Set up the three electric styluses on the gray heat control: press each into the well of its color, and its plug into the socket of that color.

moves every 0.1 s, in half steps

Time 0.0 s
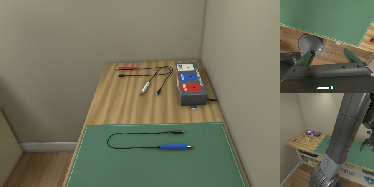C535 R427597272500600500533500406110e373490328

R498498502
B502503500
B507511500
B514522500
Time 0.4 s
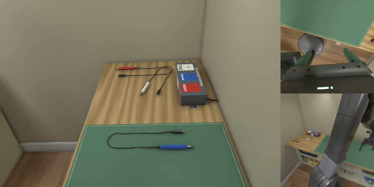C535 R428597274500600501533501406110e373490330

B521533500
B527542500
B531549500
B534553500
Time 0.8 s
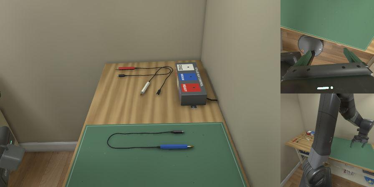C535 R433597296500600500533500406110e377490350

B535554500
B534553500
B532550500
B528545500
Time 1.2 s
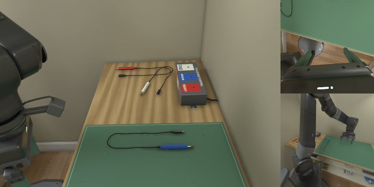C535 R439597319500600500533500406110e384490376

B524537500
B517527500
B510516500
hold
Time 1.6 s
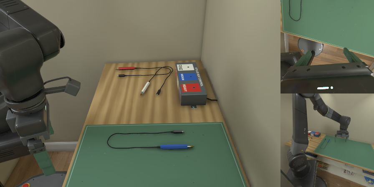C535 R442597334500600500533500406110e387490390

R498500496
hold
hold
hold
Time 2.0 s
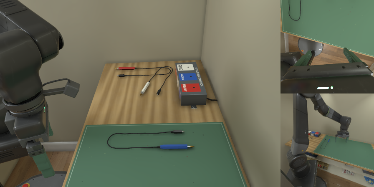C535 R442597333500600500533500406110e387490390

R505498522500496502460
R513500543500490504460
R520500570501482506460
R527502587501478510500
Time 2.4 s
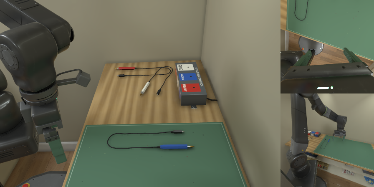C535 R445597344496600500542502409100e387489393

R532508603500474514500
R535514611500472516460
R534520613500472518462
R533522611498470520500
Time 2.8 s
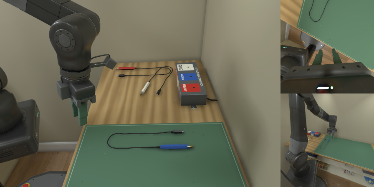C535 R452600364485599498557507418031e392490400

R533524611497470523500
R533526611494472521500
R535528609492474521500
R535528609490474519500
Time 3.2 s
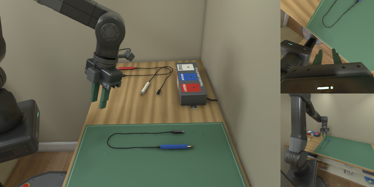C535 R459606388471595489571514431032e404494410

R535528609488476518500
R535528609488476516500
R537528606486478514500
R537530606485480512500
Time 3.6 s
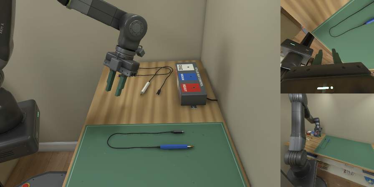C535 R468612411463589473580517443032e417502424

R537530606485482510500
R537530606487484506500
R539530608486484504500
R539530608488486501500
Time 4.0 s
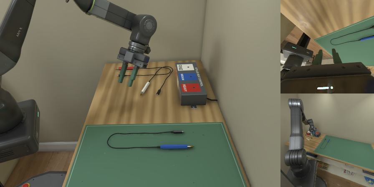C535 R477619437463582457587515453032e426514442

R541530608490488497500
R541530606491488495500
R541532608493490495500
R541536608495492493500
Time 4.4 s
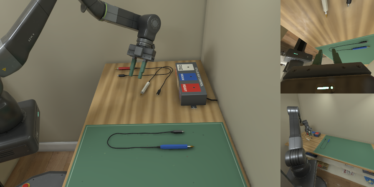C535 R486626461469580449591509459032e432529458

R541538608497492490500
R541538604499494488500
R535540590501496490500
R529542575501496492500
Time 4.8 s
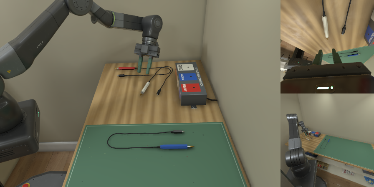C535 R493634480476581446593503463032e435546472

R522542552501496494500
R514538533502498496500
R506526517
R503516508
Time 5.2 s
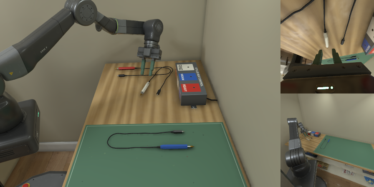C535 R497642489479582446593500464032e436558477

R502508502
hold
hold
hold
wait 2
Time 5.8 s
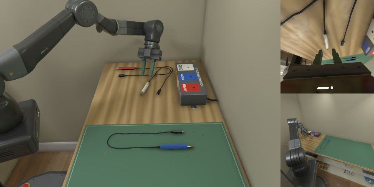C535 R497643489479582446593500464032e436559477

R497496494
hold
hold
hold
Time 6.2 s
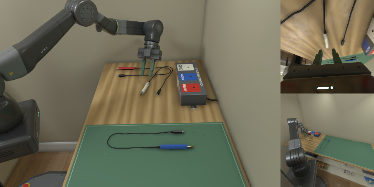C535 R497643489479582446593500464032e436558477

R492528487
R487554477
R487564475
R490554481
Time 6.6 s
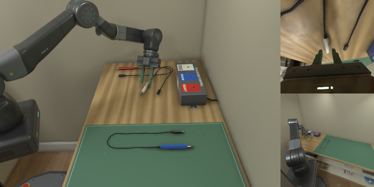C535 R495652486479582446593500464032e437560477

R493536489
R497518494502500498500
R498506496
R498500496
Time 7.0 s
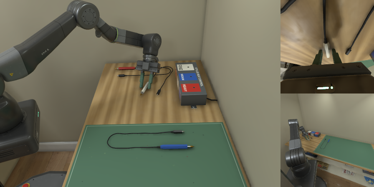C535 R495658484480582447593500464032e438561477

hold
R500498498500500500468
hold
hold
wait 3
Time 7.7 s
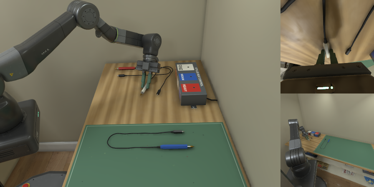C535 R495658484480582447593500464015e438561477

hold
hold
R502478500502500496500
R506454501503502492500
R513428505505510475500
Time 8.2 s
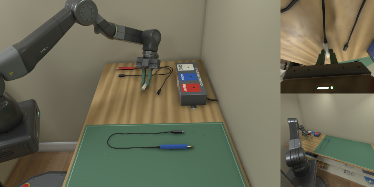C535 R495653485482583447593497464015e437557476

R521418508505520459500
R536416516509530444500
R551428524515538436500
R564442531518542431500
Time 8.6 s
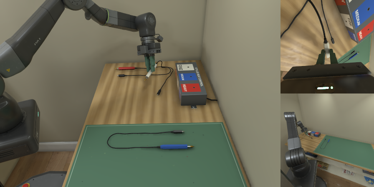C535 R503637488505589455577468445015e430541473

R571456534522542431500
R575464535526542430500
R577468537528544432500
R577468537530544434500
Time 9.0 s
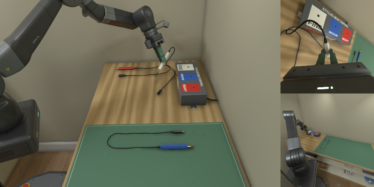C535 R521628497540585464526452416015e428538472

R577470537535542435500
R577468537539540437500
R579468537539538439500
R578474533538532443500
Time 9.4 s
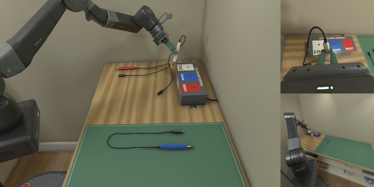C535 R536622504563572470487471405015e430543474

R574482525535526452500
R562494513526520465500
R548506500517514476500
R534512494509508487500
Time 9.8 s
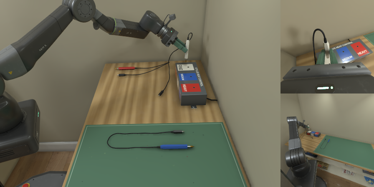C535 R549621508576559471467497406015e435554476

R519508492503504494500
R507504495502502498500
R502502496
hold
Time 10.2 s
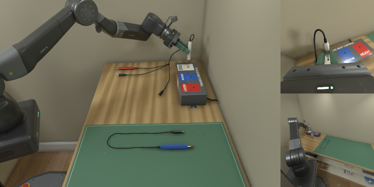C535 R552623508577557471465499406015e437557475

hold
hold
R498510498502500498500
R500522500504500498500
R500530498
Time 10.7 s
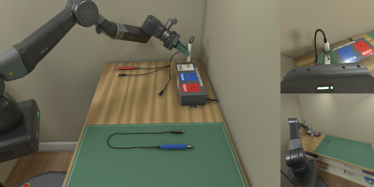C535 R552626508577557472465501406015e437558476

R500530498
R498532498
R498530498
R500526496500500502500
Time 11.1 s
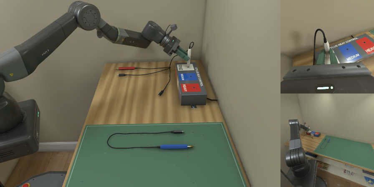C535 R552633508577557472465501406015e439562476

R502522496
R502516496502500504500
R503520496503500506500
hold
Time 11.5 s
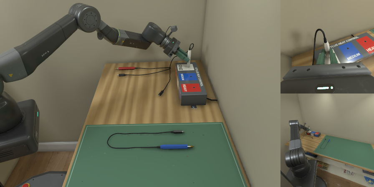C535 R552634508577557472465501406015e439564477

R503522496
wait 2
R502508496500500502500
R498498498500500500500
R498496498
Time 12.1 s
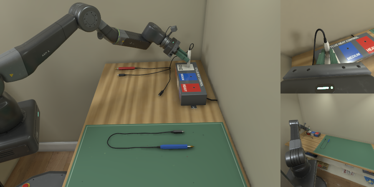C535 R552634508577557472465501406015e439564476

hold
hold
R500496498500500500517
hold
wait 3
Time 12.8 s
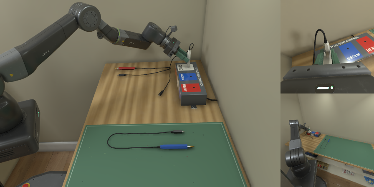C535 R552634508577557472465501406023e439563476

R498496496
hold
hold
hold
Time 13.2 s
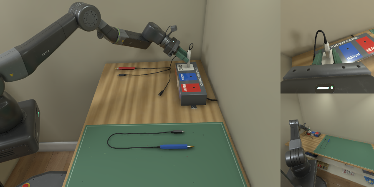C535 R552633508577557472465501406032e439563476

R480492504498498502500
R457484513497496504500
R432472522497494506500
R413470527503496512500
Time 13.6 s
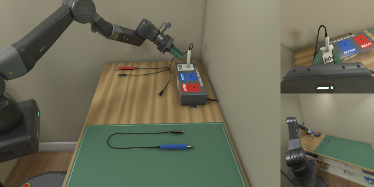C535 R542630512576559473468498405032e434555478

R398470520524510517500
R394478507543526523500
R416496474551546526500
R443514440552560528500
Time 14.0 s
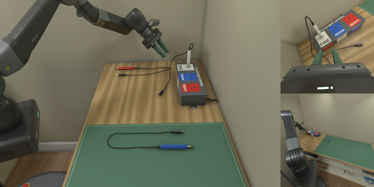C535 R522627510559578479446518418032e425538476

R467526425547568527500
R479526422543574525500
R485528423537580526500
R485528423531582524500
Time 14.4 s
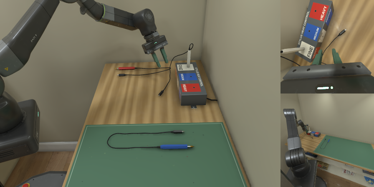C535 R518633494531593479409523466032e428534468

R485530423525582523500
R485530423519582524500
R488534429511574523500
R489538439507562521500
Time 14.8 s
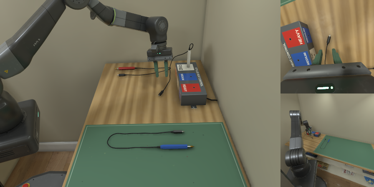C535 R515641479503598481403508524032e437538461

R488542453502546516500
R492538467499530512500
R494530481497516508500
R499518488498508504500
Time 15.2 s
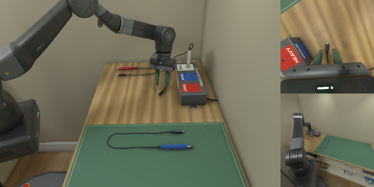C535 R514648473491598481410500543032e443544458

R497508494
hold
R498500498
hold
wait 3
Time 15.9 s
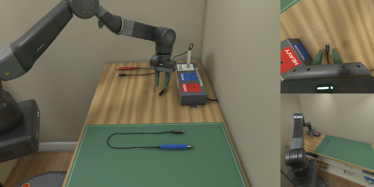C535 R514649472491598481410500543032e443545458

hold
R498498500
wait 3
R498516498500508500500
R498534498500514500500
R498540496500512500500
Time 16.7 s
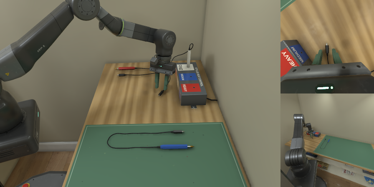C535 R514653473490598482412500548032e444548459

R498532498500508500500
R498522498
R500512498
R500502498
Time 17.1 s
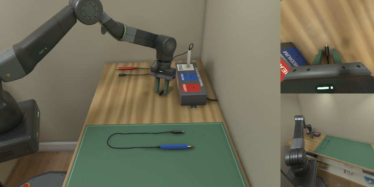C535 R514658472489598482414500551032e446551459

hold
R498498500500500500468
hold
hold
hold
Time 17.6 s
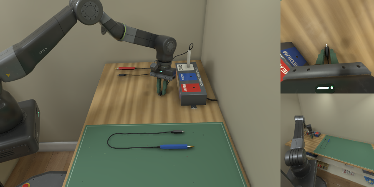C535 R514658472489598482414500551013e446551459

hold
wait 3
R500478500502496498500
R502456502503488496500
R504444503507462495500
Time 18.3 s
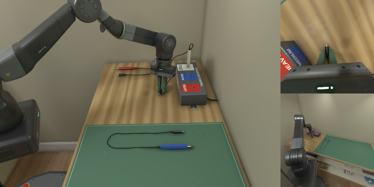C535 R514654473491598483412501548012e444548458

R504446503510436497500
R507446507512418497500
R509450511510408497500
R512458517505404493500
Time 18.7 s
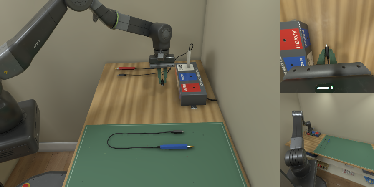C535 R516644474501599487400501502012e439537456

R517466522503402492500
R522474530501402490500
R524484533499402488500
R524500533495402489500
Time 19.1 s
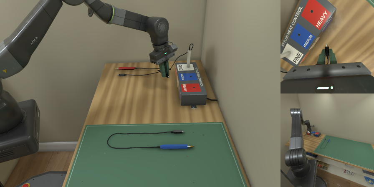C535 R521638481516599496430508429012e436533456

R524516529491404489500
R518536520487414491500
R511548509487426495500
R506550501490454499500
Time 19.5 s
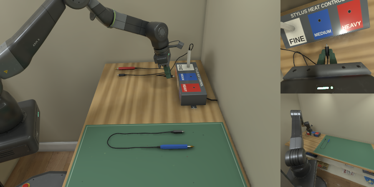C535 R525645485522597500487503401012e438538459

R504548498494480501500
R502536498
R502520498500498500500
R500508498
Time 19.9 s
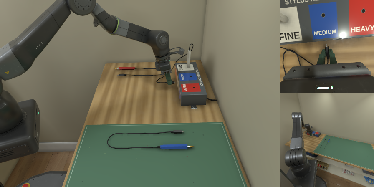C535 R526653485522598499496500400012e441543460

R498504500500500502500
R498500500
hold
hold
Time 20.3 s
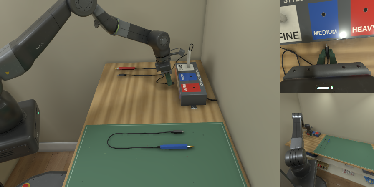C535 R526654485521598499496500400012e441544460

R506498497
R512498497
R514498496
R514496498
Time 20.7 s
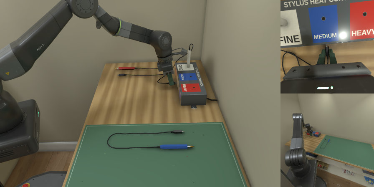C535 R528653485521598499496500400012e442545460

R514498498500498498500
R514500498
R518500498500500496500
R520500498
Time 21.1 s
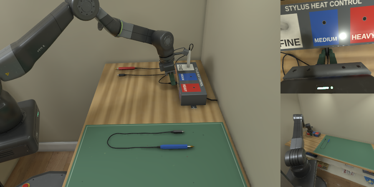C535 R530654485521598499496500400012e443548460

R518500498501500494500
R516500498
hold
hold
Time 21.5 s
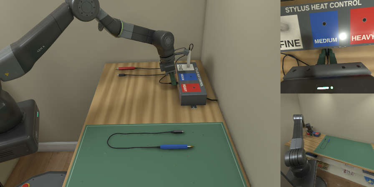C535 R531654485522598499496500400012e444548460

R506498499500500498500
R498498498500500500500
R496498498
R498498496502500500500
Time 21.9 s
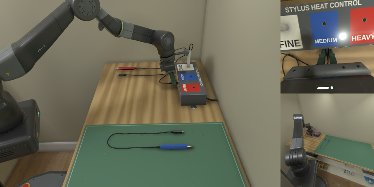C535 R531654485522598499497500400012e444548460

hold
hold
R498498496500500500520
hold
R498498498
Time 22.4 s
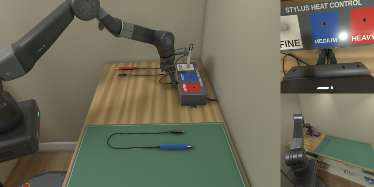C535 R531654485521598500497500400012e444547460

hold
hold
hold
R496476498500500498500
R492450499502500498500
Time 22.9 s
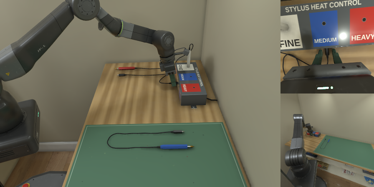C535 R531653485521598499497500400032e443546459

R488422497505504495500
R483406492511510495500
R476400469522528495500
R473410441532546500506
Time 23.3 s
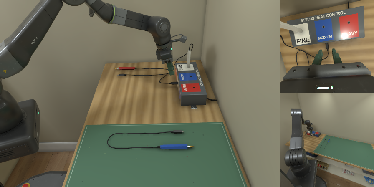C535 R527634482525597506487509401032e436530454

R471442413541560507500
R474474396544570513500
R477498390544576515500
R479506394546578517500
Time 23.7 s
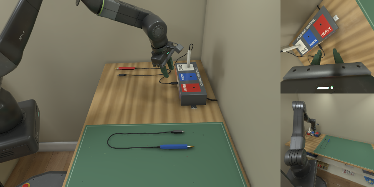C535 R522626465525594521447532421038e432517437

R480510396546580515500
R482510397546582515500
R484512399546582513500
R486512401545582509500
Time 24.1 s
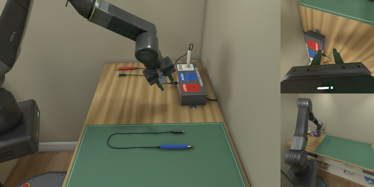C535 R518629440535586537410542488038e431512421

R486512401545580507500
R486510401545578505500
R488512403542576501500
R489512405540574499500
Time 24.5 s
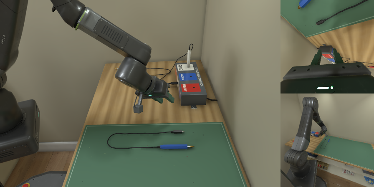C535 R516632419555575537421532552038e430511407

R489514405540572499500
R489518405538568497500
R487524411532560498500
R487528423528550499500
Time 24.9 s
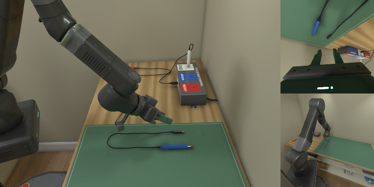C535 R514636398571566525458512590038e431513393

R489534443522536501500
R493536461514524502500
R495526478508512501500
R497516490504506502500
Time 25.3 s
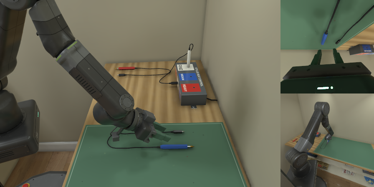C535 R513643389575564518476501597038e434518385

R496508497
R498504500
hold
hold
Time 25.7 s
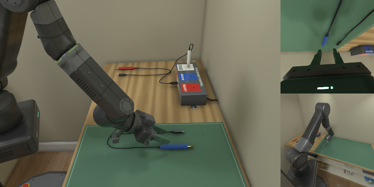C535 R513645388574564518477499597038e435519385

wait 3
R496496502
hold
hold
R498498502
hold
R500502502
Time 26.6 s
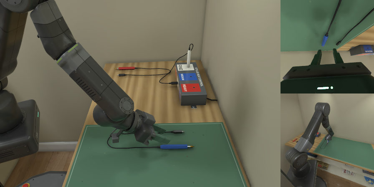C535 R513645388574564518477499597038e434519385

R512522501
R526544499
R532554498
R528546499
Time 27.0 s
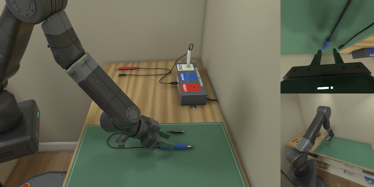C535 R517653388574565518477499597038e441526383

R518530500
R508514501
R502504502
hold
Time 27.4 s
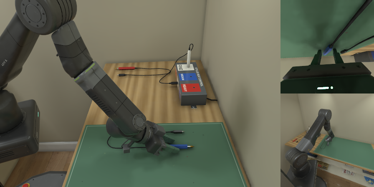C535 R520657388574564518477499597038e444531383

hold
R498498500500498498462
hold
R498498500500500500500
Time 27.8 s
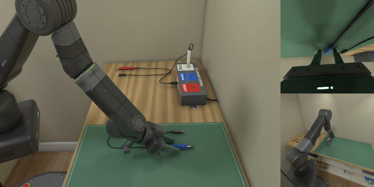C535 R520657388575564518476500597038e444531382

hold
hold
hold
hold
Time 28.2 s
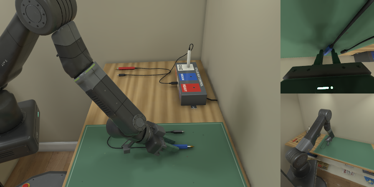C535 R521657388574564518477500597018e444531382

hold
hold
hold
hold
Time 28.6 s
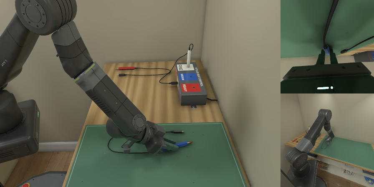C535 R521657388575564518477500597015e444531382

hold
hold
hold
R498478504498498498500
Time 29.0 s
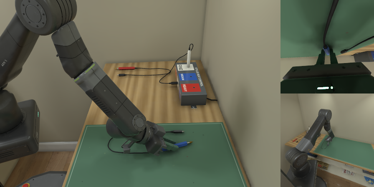C535 R520657388575564518476500597015e444531382

R501452508493494495500
R502426518485482494500
R504416530477470495500
R508422549469456496500
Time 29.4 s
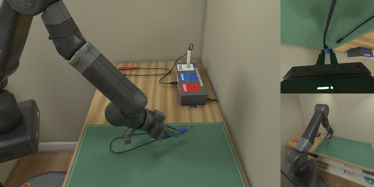C535 R522642393574563523461513591015e438521388

R512436569464446498500
R514452583460438501500
R515464589458434501500
R515474593456430499500
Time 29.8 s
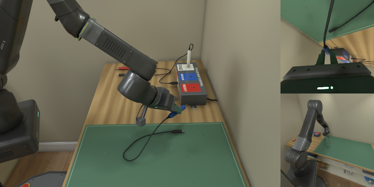C535 R525633410560572534425535556015e434515401

R516478597451426498500
R516480599449424494500
R518480599448424490500
R520482598448424484500
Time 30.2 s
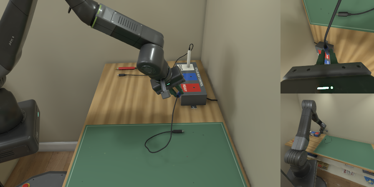C535 R528629429546582535413549501015e435515416

R520482598445426480500
R522482600445430476500
R526478600443432475500
R528478597442436473500
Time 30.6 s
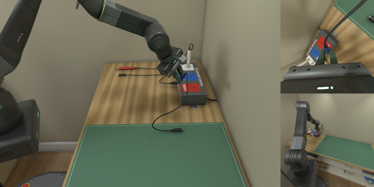C535 R535625453544587521442546432015e434518431

R527478595444440472500
R529480595444446472500
R532480597446452472500
R535484592455460475500
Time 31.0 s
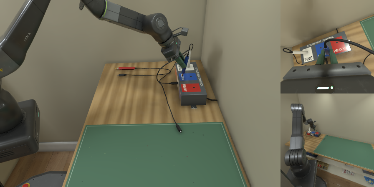C535 R540621471554584508477523405015e433523446

R536486580463468478500
R535498556474480483500
R532508532484490488500
R526510513493496493500
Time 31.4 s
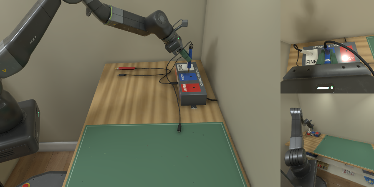C535 R548621484563578500495504400015e436531455

R516508502
R508504497
R504500498
hold
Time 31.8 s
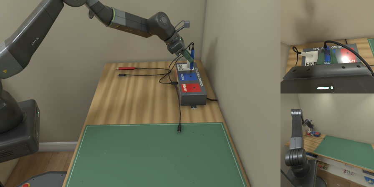C535 R551623485564577500496503400015e438534456

hold
hold
R498498498500498500500
hold
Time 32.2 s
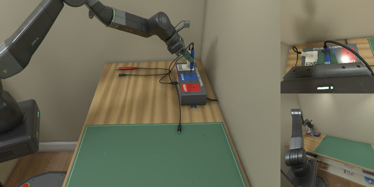C535 R551623485564577500496503400015e438534456

R498500496
R498510496498500500500
R499520494496500498500
R500526496
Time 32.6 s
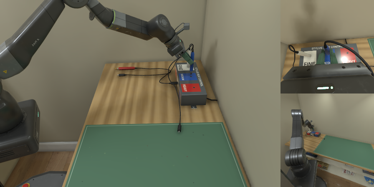C535 R551625484564577499497502400015e438535456

R498528496
R498530498
R498530498
R500528498500500502500
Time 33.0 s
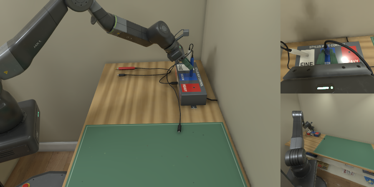C535 R551632484564577499497501400015e440539457

R502522498
R502520498500500504500
R504524498
R504526498
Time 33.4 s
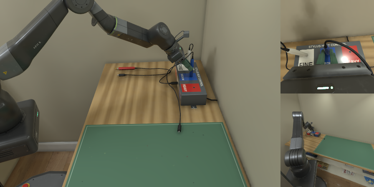C535 R551633484564577499497501400015e441541457

R504526498501500506500
hold
hold
R500512498500500502500
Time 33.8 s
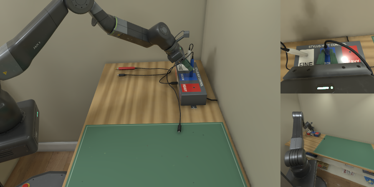C535 R551633484564577499497501400015e441541457

R498500498500500500500
R498496498500500500500
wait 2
R500496498500500500517
hold
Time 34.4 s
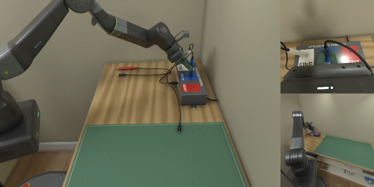C535 R551633484564577499497501400015e441540457

hold
hold
hold
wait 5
R498500496
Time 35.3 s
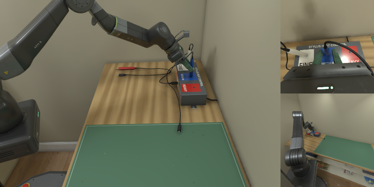C535 R551633484564577499497501400032e441540457

hold
R498498496
hold
hold
hold
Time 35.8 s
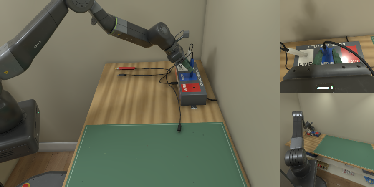C535 R551633484564577499497501400032e441539457

R480492498500500502500
R458486499498498504500
R434474500497496506500
R415472496497498510500
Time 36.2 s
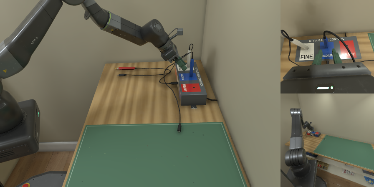C535 R541630484561579498498499400032e436533456

R399470484504510516500
R397474464511524521500
R425488428515542522500
R458504400519558522500
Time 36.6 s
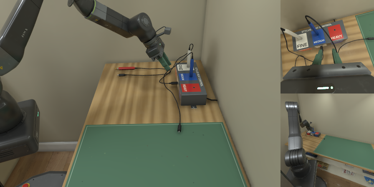C535 R523626473549587493476506403032e427520452

R487518389519568522500
R501522389518574520500
R507526390518576518500
R509524392516578514500
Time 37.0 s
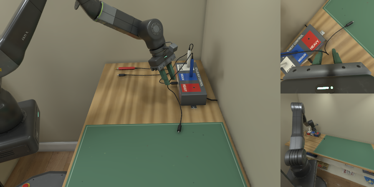C535 R523631450530594485429511431032e432521444

R510524394512578513500
R512524396510578513500
R512528394509576511500
R512530396507574509500
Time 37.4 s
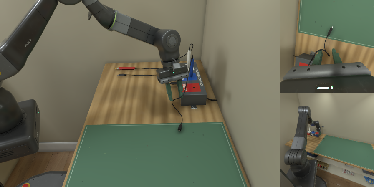C535 R526637428511597480402507482032e442527435

R509534406503564510500
R507540421501550508500
R503542443499534506500
R502538466498520504500
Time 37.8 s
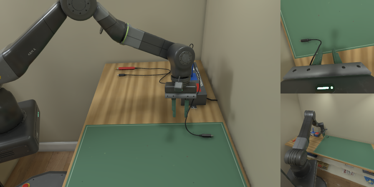C535 R528645414499598480401502513032e450537427

R500526484498510504500
R499516492500506502500
R498508496
hold
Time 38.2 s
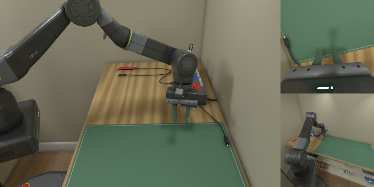C535 R528649411496598480402500519032e453541426

hold
hold
hold
hold
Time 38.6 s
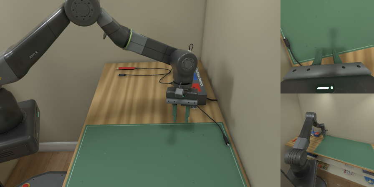C535 R528649411496598480402500519032e453541426

R498498502
hold
R498498502
hold
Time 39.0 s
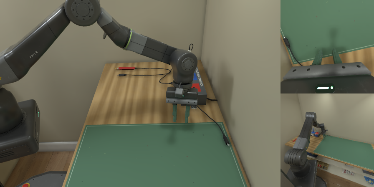C535 R528649411496598480402500519032e453541426

hold
R515498504498488500500
R533498510494472499500
R560500517490450497500
R585498522487432495500
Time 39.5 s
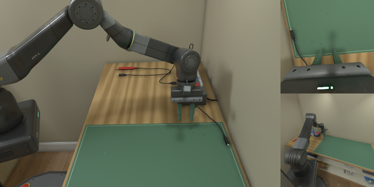C535 R533649413500597477400501505032e455545428

R600500526485422496500
R604504528485420494500
R590514526487428493500
R569522520489444495500
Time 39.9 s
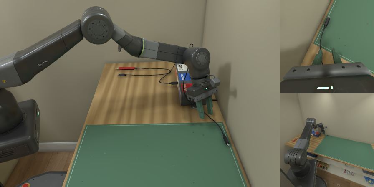C535 R556651419520594472416501446032e460560432

R544530513492464497500
R523536505496482498500
R506528503
R500516500500498498468
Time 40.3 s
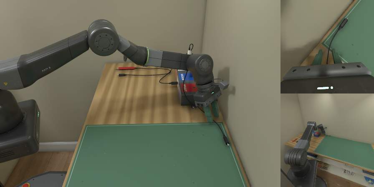C535 R563658421525593472427499432032e462570433

hold
hold
hold
hold
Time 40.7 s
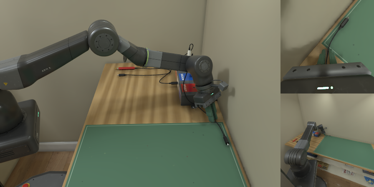C535 R563658421526592472427500432003e462570433

hold
hold
hold
hold
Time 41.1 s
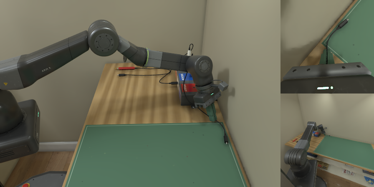C535 R563658421526592472427500432002e462570433

R486496502502500502500
R472492501
R452492502504500503500
R432494502507500505500
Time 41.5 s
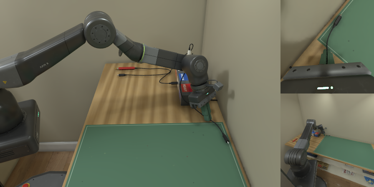C535 R556658421524594474427500432002e460562433

R416496504509500507500
R410496505509500509500
R410500503507500509500
R416502502507500507500
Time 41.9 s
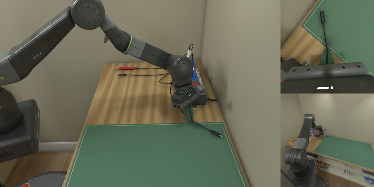C535 R537658422519596480427500432002e454546432

R430502502507502507500
R448500502505502505530
R468500502502500504500
R482500500
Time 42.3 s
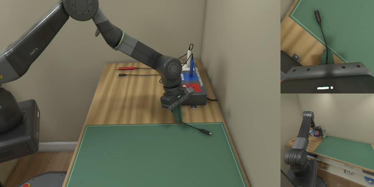C535 R528658422516597483427500432002e450539431

R492500501
hold
R498498500
hold
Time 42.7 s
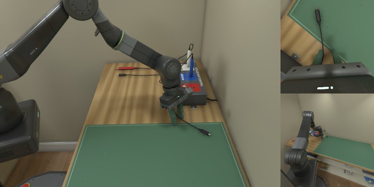C535 R527658422516597483427500432032e450538432

hold
hold
hold
R511498491
R526500479502500500500
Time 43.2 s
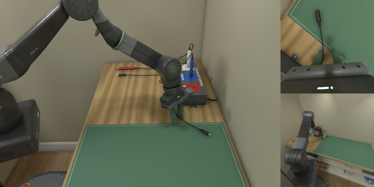C535 R528658421516597483427500432032e451539431

R544500463502502502500
R557500451
R562498448502502502500
R561498450
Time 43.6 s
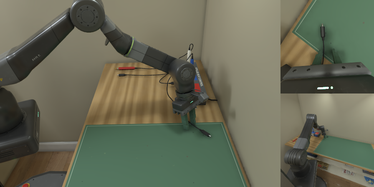C535 R540658412514598484426500433032e456547425

R550498460
R535498472500500500500
R520498483
R511498491
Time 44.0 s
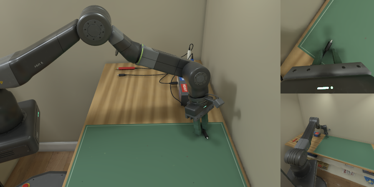C535 R548658405514598485426500433032e460555421

hold
hold
hold
R498498500
R500498498500512500500
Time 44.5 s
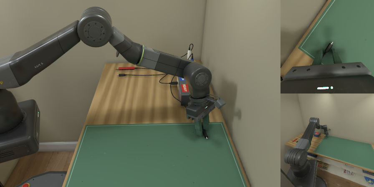C535 R549658405514598485426500433032e460556421

R499498494500534500500
R501498490500556500500
R505498487500574500500
R505500487498574500500
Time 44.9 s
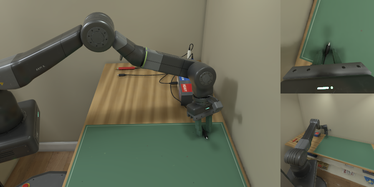C535 R550658403507598481406500465032e462562421

R501500490498556498500
R500498496500534498468
R498498498
hold
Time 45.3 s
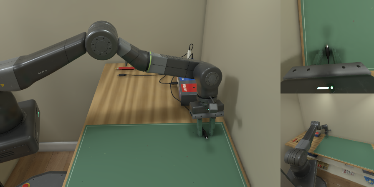C535 R550659402501598479400500493031e464567421

R498498500500500500500
R498498500
hold
hold
hold
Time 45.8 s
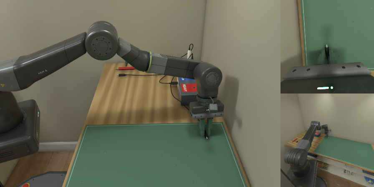C535 R550659402501598479400500493012e464567421

R498476502500498498500
R497452506500494496500
R492424519502482496500
R482416536502468496500
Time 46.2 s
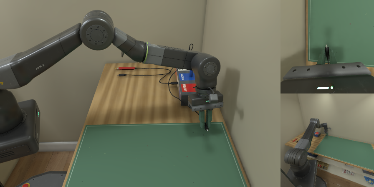C535 R550648404506598480401503484012e461558421

R468428568502450498500
R453452596500434502500
R447472613498424504500
R446484617500420502500
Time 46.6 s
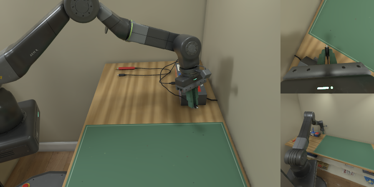C535 R540639425514598485421502439012e451540429

R446490617500418500500
R447492617500418496500
R448498619500420496500
R447506615500426496500
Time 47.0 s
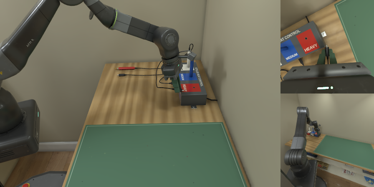C535 R529638450522597495469502405012e442529439

R459532592498442498500
R475556563498458500500
R492564531498476504500
R499552510498490504500
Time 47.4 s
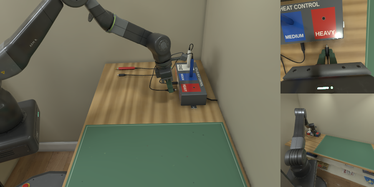C535 R525649462521598500496500400012e441532447

R500536500
R500520498
R500508498
hold
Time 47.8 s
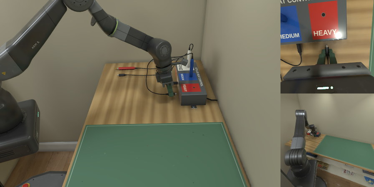C535 R525653462521598500496500400012e443536448

R498500500
hold
hold
hold
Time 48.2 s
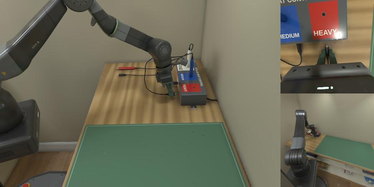C535 R525654462521598499496500400012e443536448

hold
hold
R500498496
hold
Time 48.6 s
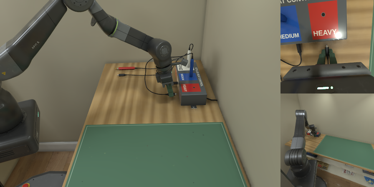C535 R525654462521598499496500400012e443536448

hold
hold
hold
hold
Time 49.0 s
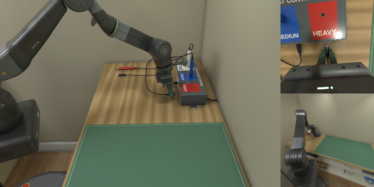C535 R525654461521598499496500400012e443536448

R506500499498500502500
R514500498498498502500
R516500498
R514498498
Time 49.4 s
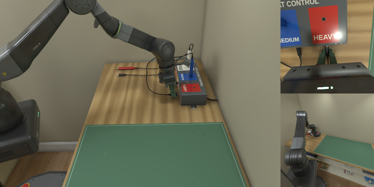C535 R528654461520598499497499400012e445539448

R512498499
R514498498500500498500
R520500498502500496500
R526500499501500494500
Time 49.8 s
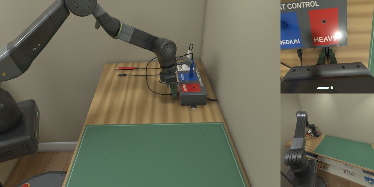C535 R529654461520598499497500400012e446540448

R526502499
R520502498499500494500
R514502498
hold
hold
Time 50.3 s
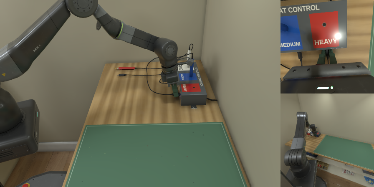C535 R530654461520598498497499400012e446541448

R506500499502500498500
R498500500502500500500
R496500500
hold
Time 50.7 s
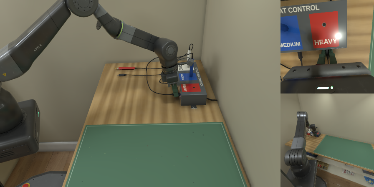C535 R530654461520598499497500400012e446540447

hold
hold
hold
R498500498500500500520
hold
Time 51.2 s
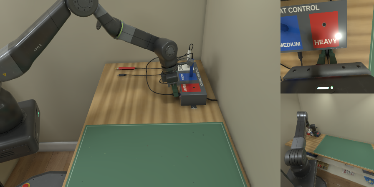C535 R530654461520598499497500400012e446540447

hold
hold
hold
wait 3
R485482494
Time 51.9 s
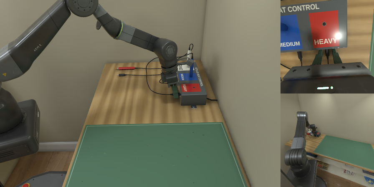C535 R530654461520598499497500400032e446540448

R468464486498500502500
R449444476498500504500
R432436472499500506500
R409438477497498508500
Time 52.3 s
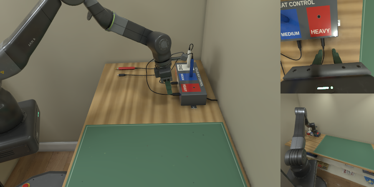C535 R520644457518598498497499400032e439528444

R385448483495496513503
R371464495498498518500
R366478508503502524500
R366488524506506530500
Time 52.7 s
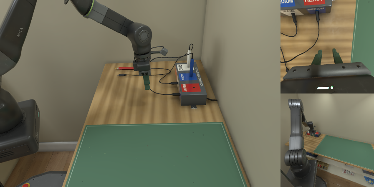C535 R498636455508600497498498400035e425514442

R368492540506508534500
R381496565504508536500
R400498588504508536500
R429500611504508534500
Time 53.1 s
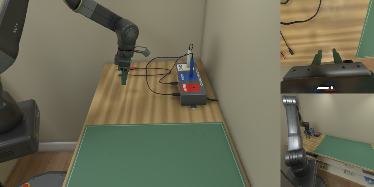C535 R472635466485599501493500400035e419510447

R458502624506508532500
R481504631504508530500
R498506631503508526500
R507506630503508522500
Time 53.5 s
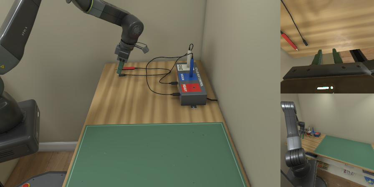C535 R465635495462593505486500401035e423521460

R515506625502506520500
R521510622502504516500
R522514618501502510500
R520518604503500506500
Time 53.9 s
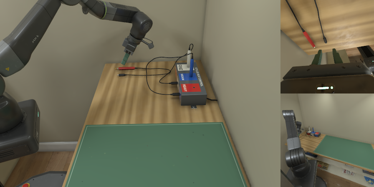C535 R468637518453588506483498401035e428539474

R516522587504498503500
R512528563
R505528546
R501522528502500500500
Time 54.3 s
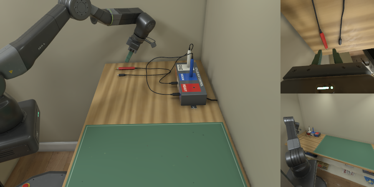C535 R471642535451587507485499401035e430555482

R500514514
R498506504
R500502500
R500500500502498500500
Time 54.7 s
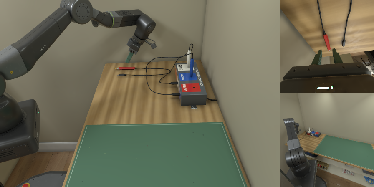C535 R471645538451587507485499401035e430558483

hold
R498498498500500500500
hold
R498502496
R494522497500502500500
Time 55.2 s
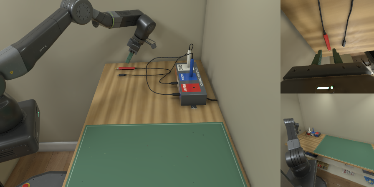C535 R471645538450587507485500401035e431558483

R488544497500504500500
R484552498
R486544498502502500500
R492528499
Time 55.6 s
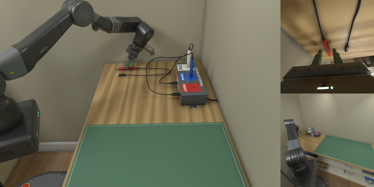C535 R469655538450586508483500401035e431561484

R496516498
R498506498
hold
hold
R500498498500500500465
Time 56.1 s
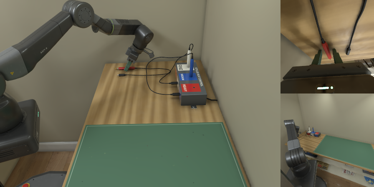C535 R468658538451586509483500401035e431562485

hold
hold
hold
hold
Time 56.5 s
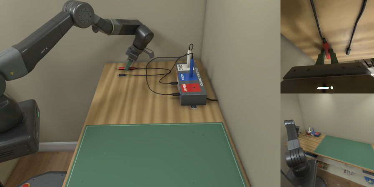C535 R468658538450586509483500401016e431562485

hold
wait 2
R503478492502500498500
R509454487505500495500
R516428480513498492500
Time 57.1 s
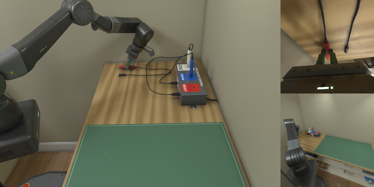C535 R469654537452587510483502402015e430558483

R521412473519496490500
R527398458524494485500
R530394444530490480500
R530400430533488476500
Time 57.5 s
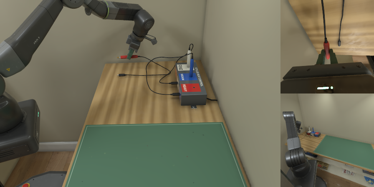C535 R475634529461589524489521403015e428537471

R531410420533488472500
R532420412532488468500
R535426407530486462500
R539432403529488458500
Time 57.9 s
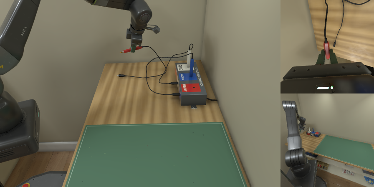C535 R481618514476588541503542410015e422516453

R543436402527488455500
R551446401522490449500
R561454402518492448500
R571466405514492446500
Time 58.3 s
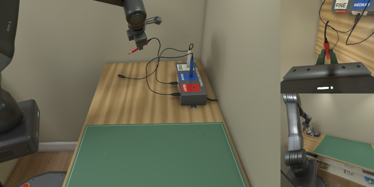C535 R494605491506582557530553421015e415504436

R580476408509494444500
R590490413505494443500
R597502418501496443500
R602516425498496446500
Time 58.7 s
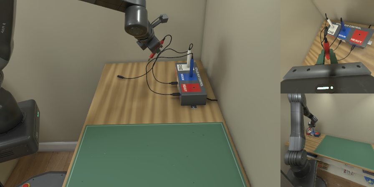C535 R513602472535570562553540425015e418503426

R605522433494498446500
R608532441490498449500
R607540449488498453500
R595550469490498463500
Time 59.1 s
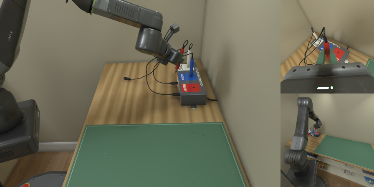C535 R536609459557557559565513425015e432513421

R577554491490496471500
R554548510494496481500
R532538516497496488500
R516524516
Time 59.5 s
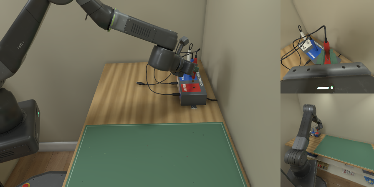C535 R549620459564551558567499426015e443524420

R508516513500498498500
R501508508
R498502504
R498498502
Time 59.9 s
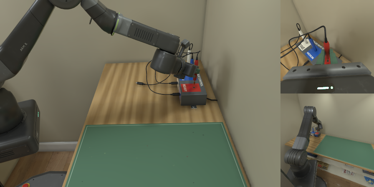C535 R550622460564551558568499427015e444527421

hold
hold
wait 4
R496498500
hold
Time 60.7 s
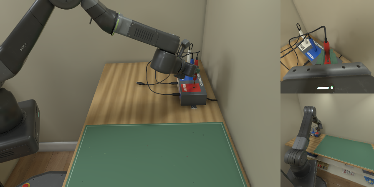C535 R550622460564551558568499427015e444527421

hold
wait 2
R498508502500500498500
R498518504
R498526502500500498500
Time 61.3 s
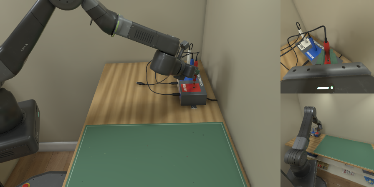C535 R550624461564550558568498427015e445528421

R498530500
R498532500
R498530500
R498526500498500500500
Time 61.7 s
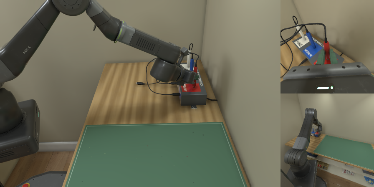C535 R550630461564550558568498427015e448532421

R500520502498500502500
R500514502496500502500
R500520504496500502500
R500520502496500502500
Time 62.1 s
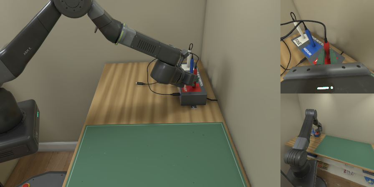C535 R550633461564551558568498427015e449534421

hold
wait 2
R500508502498500500500
R498496500500500498500
R498494500
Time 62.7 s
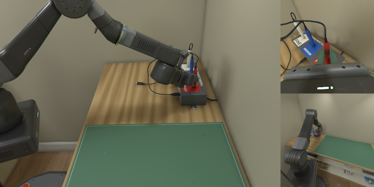C535 R550633461564550558568498427015e449533421

hold
R498494502500500498500
hold
hold
R500494500500500498517
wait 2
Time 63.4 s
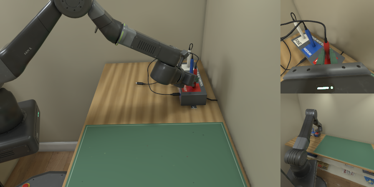C535 R550633461564550558568498427015e449533421

hold
hold
hold
hold
hold
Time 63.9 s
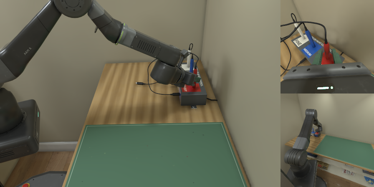C535 R551632461564550558568497427032e449533421

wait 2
R480492488500502502500
R462484472499504506500
R440472455495502507500
R421470449487496506500
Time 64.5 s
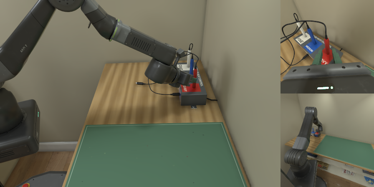C535 R544630456564553556567498426032e444526418

R401472461470482506500
R385478483456464503507
R382486508448448500500
R388494525446440500500
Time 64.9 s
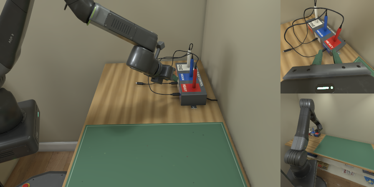C535 R521625451550569552582481446036e431512420

R398498536448432500500
R404500542452426500500
R409504547454422501500
R415506550458420501500
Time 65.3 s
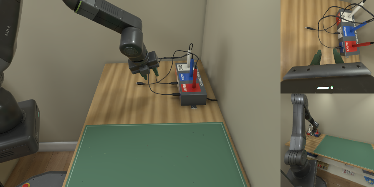C535 R503625458528585545596471495039e422506428

R424512557462416501500
R435514562466414502500
R448520571470414504500
R461526577474412505500
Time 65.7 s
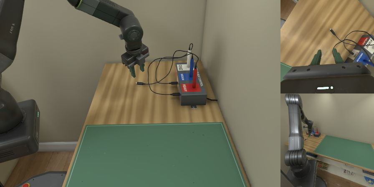C535 R487628472501596528573481565039e420508440

R476536585479412507500
R492544588481414506500
R505552576485426508500
R513558559491442507500
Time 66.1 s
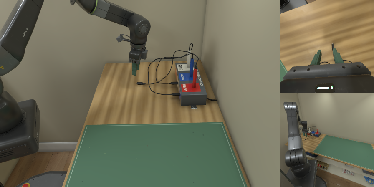C535 R484636488486598509527495596039e426522457

R516554534495462507500
R516546516497478504500
R511532507498490502500
R506520503
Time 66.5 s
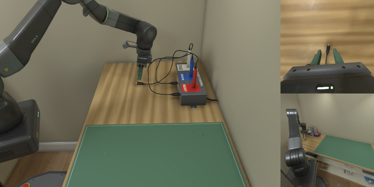C535 R488648496479598500501500600039e432535464

R502508500500500500500
R502502498
hold
hold
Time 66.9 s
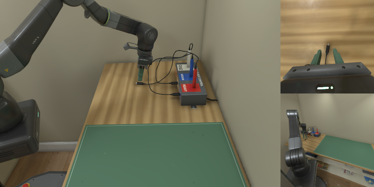C535 R489649496479598500501500600039e433536465

hold
hold
hold
R500498498
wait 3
R500516498500498500500
R500534498
R498540498500498500500
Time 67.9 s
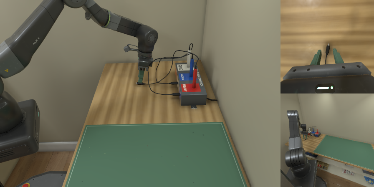C535 R489653496479598500500500600039e434538466

R498532500
R498522498
R500512498
R500504498
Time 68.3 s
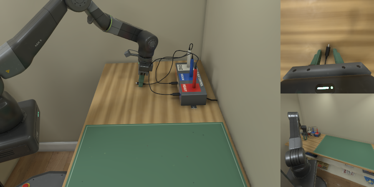C535 R489658496479598500499500600039e435542467

hold
R498498498500500500461
hold
hold
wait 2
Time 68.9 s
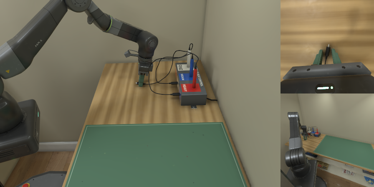C535 R489659496479598500499500600019e435542467

hold
hold
hold
hold
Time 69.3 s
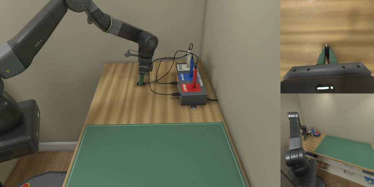C535 R489659496479598500499500600012e435542467

hold
hold
R499484506502504500500
R500468516502510500500
R500458534500528500500
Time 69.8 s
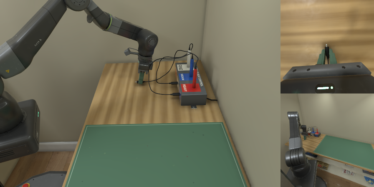C535 R489656497479598501503500600012e435540467

R500458552500546500500
R502468570500566500500
R507480578500582500500
R515490579500590500500
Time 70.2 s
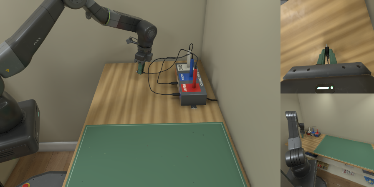C535 R489649509481598508540500592012e432540470

R525494572500592500500
R532496563502594500500
R537498554502594500500
R541500543500594500500
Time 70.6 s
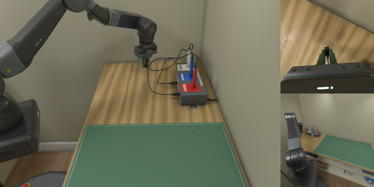C535 R496649526492598519592500539012e431544474

R546502535500594500500
R551504524500594498500
R552506516500594498500
R553506508502596498500
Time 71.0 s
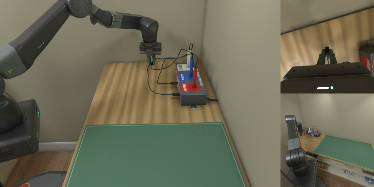C535 R507650532506598519596500471012e432551477

R552506498502596500500
R552506484500594500500
R551508472500594500500
R547508456500594498500
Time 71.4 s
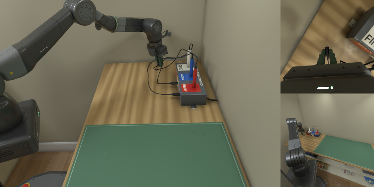C535 R518652530517598511554500416012e435559478

R543508440500590498500
R532504430502572500500
R520504427502552500500
R509500439500530500500
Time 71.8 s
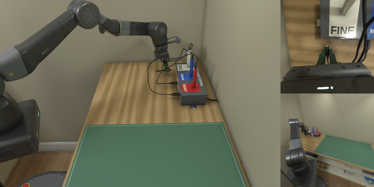C535 R526654516521598501504500400012e439560475

R504500453498516500500
R500500470
R498498480
R499496488
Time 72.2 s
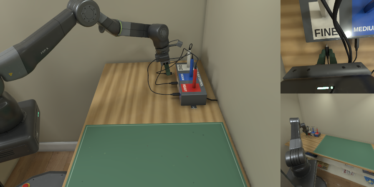C535 R527654510520598499496499400012e440557472

hold
hold
hold
hold
R506498497502502498500
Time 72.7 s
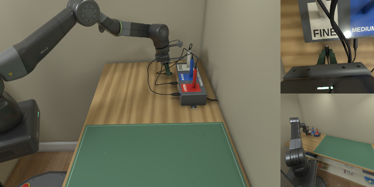C535 R527654509521598499496499400012e440557472

R512498499
R516498498
R514498498
R514500496
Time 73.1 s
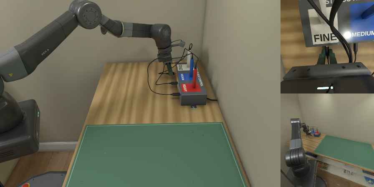C535 R530654509521598499496500400012e441559472

R514500496502500498500
R518500498502500496500
R522500497499500494500
R522500497
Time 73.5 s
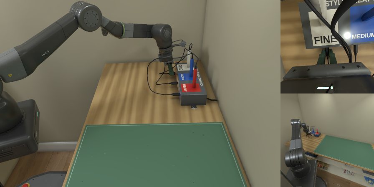C535 R531654509521598499495500400012e442562472

R522500497
hold
hold
R506500499502500498500
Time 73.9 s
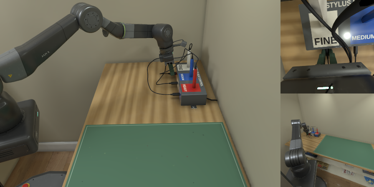C535 R532654509521598499496499400012e442563472

R498498498502500500500
R496498498
hold
hold
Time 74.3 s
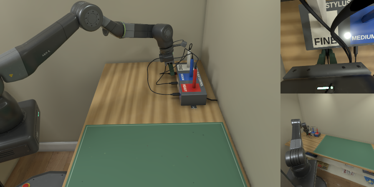C535 R532654509521598499496500400012e442561471

R498498496500500500520
hold
hold
hold
R498498498
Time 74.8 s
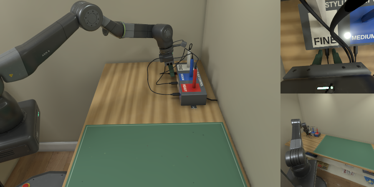C535 R532654509521598499496500400032e442561471

hold
hold
hold
R496480498502500498500
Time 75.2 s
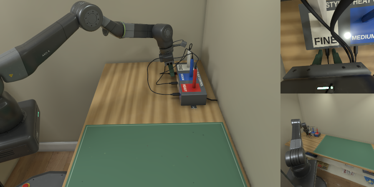C535 R531654509521598499496500400032e442561471

R494456499
R490428499
R486414502502502498500
R477398509
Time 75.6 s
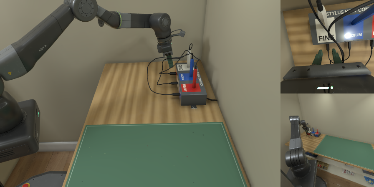C535 R529638509523597501495502400032e439551470

R465394514500502500500
R457404515498500502500
R457420513
R463438508
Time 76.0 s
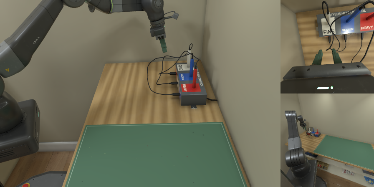C535 R521619513522597500495501400032e431538469

R468456502498498502500
R478472499
R486484498
R492492497
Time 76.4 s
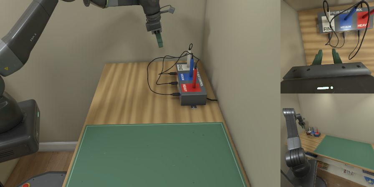C535 R517614513521598499496500400032e427533468

R496494498
hold
hold
hold
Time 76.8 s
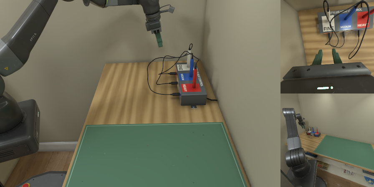C535 R517614513521598499496500400032e427532468

hold
hold
hold
hold
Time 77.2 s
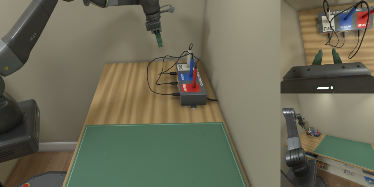C535 R517614513521598499496500400032e427532468

hold
hold
hold
hold
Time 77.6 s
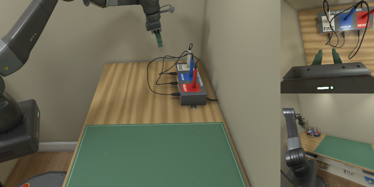C535 R517614513521598499496500400032e427532468

done
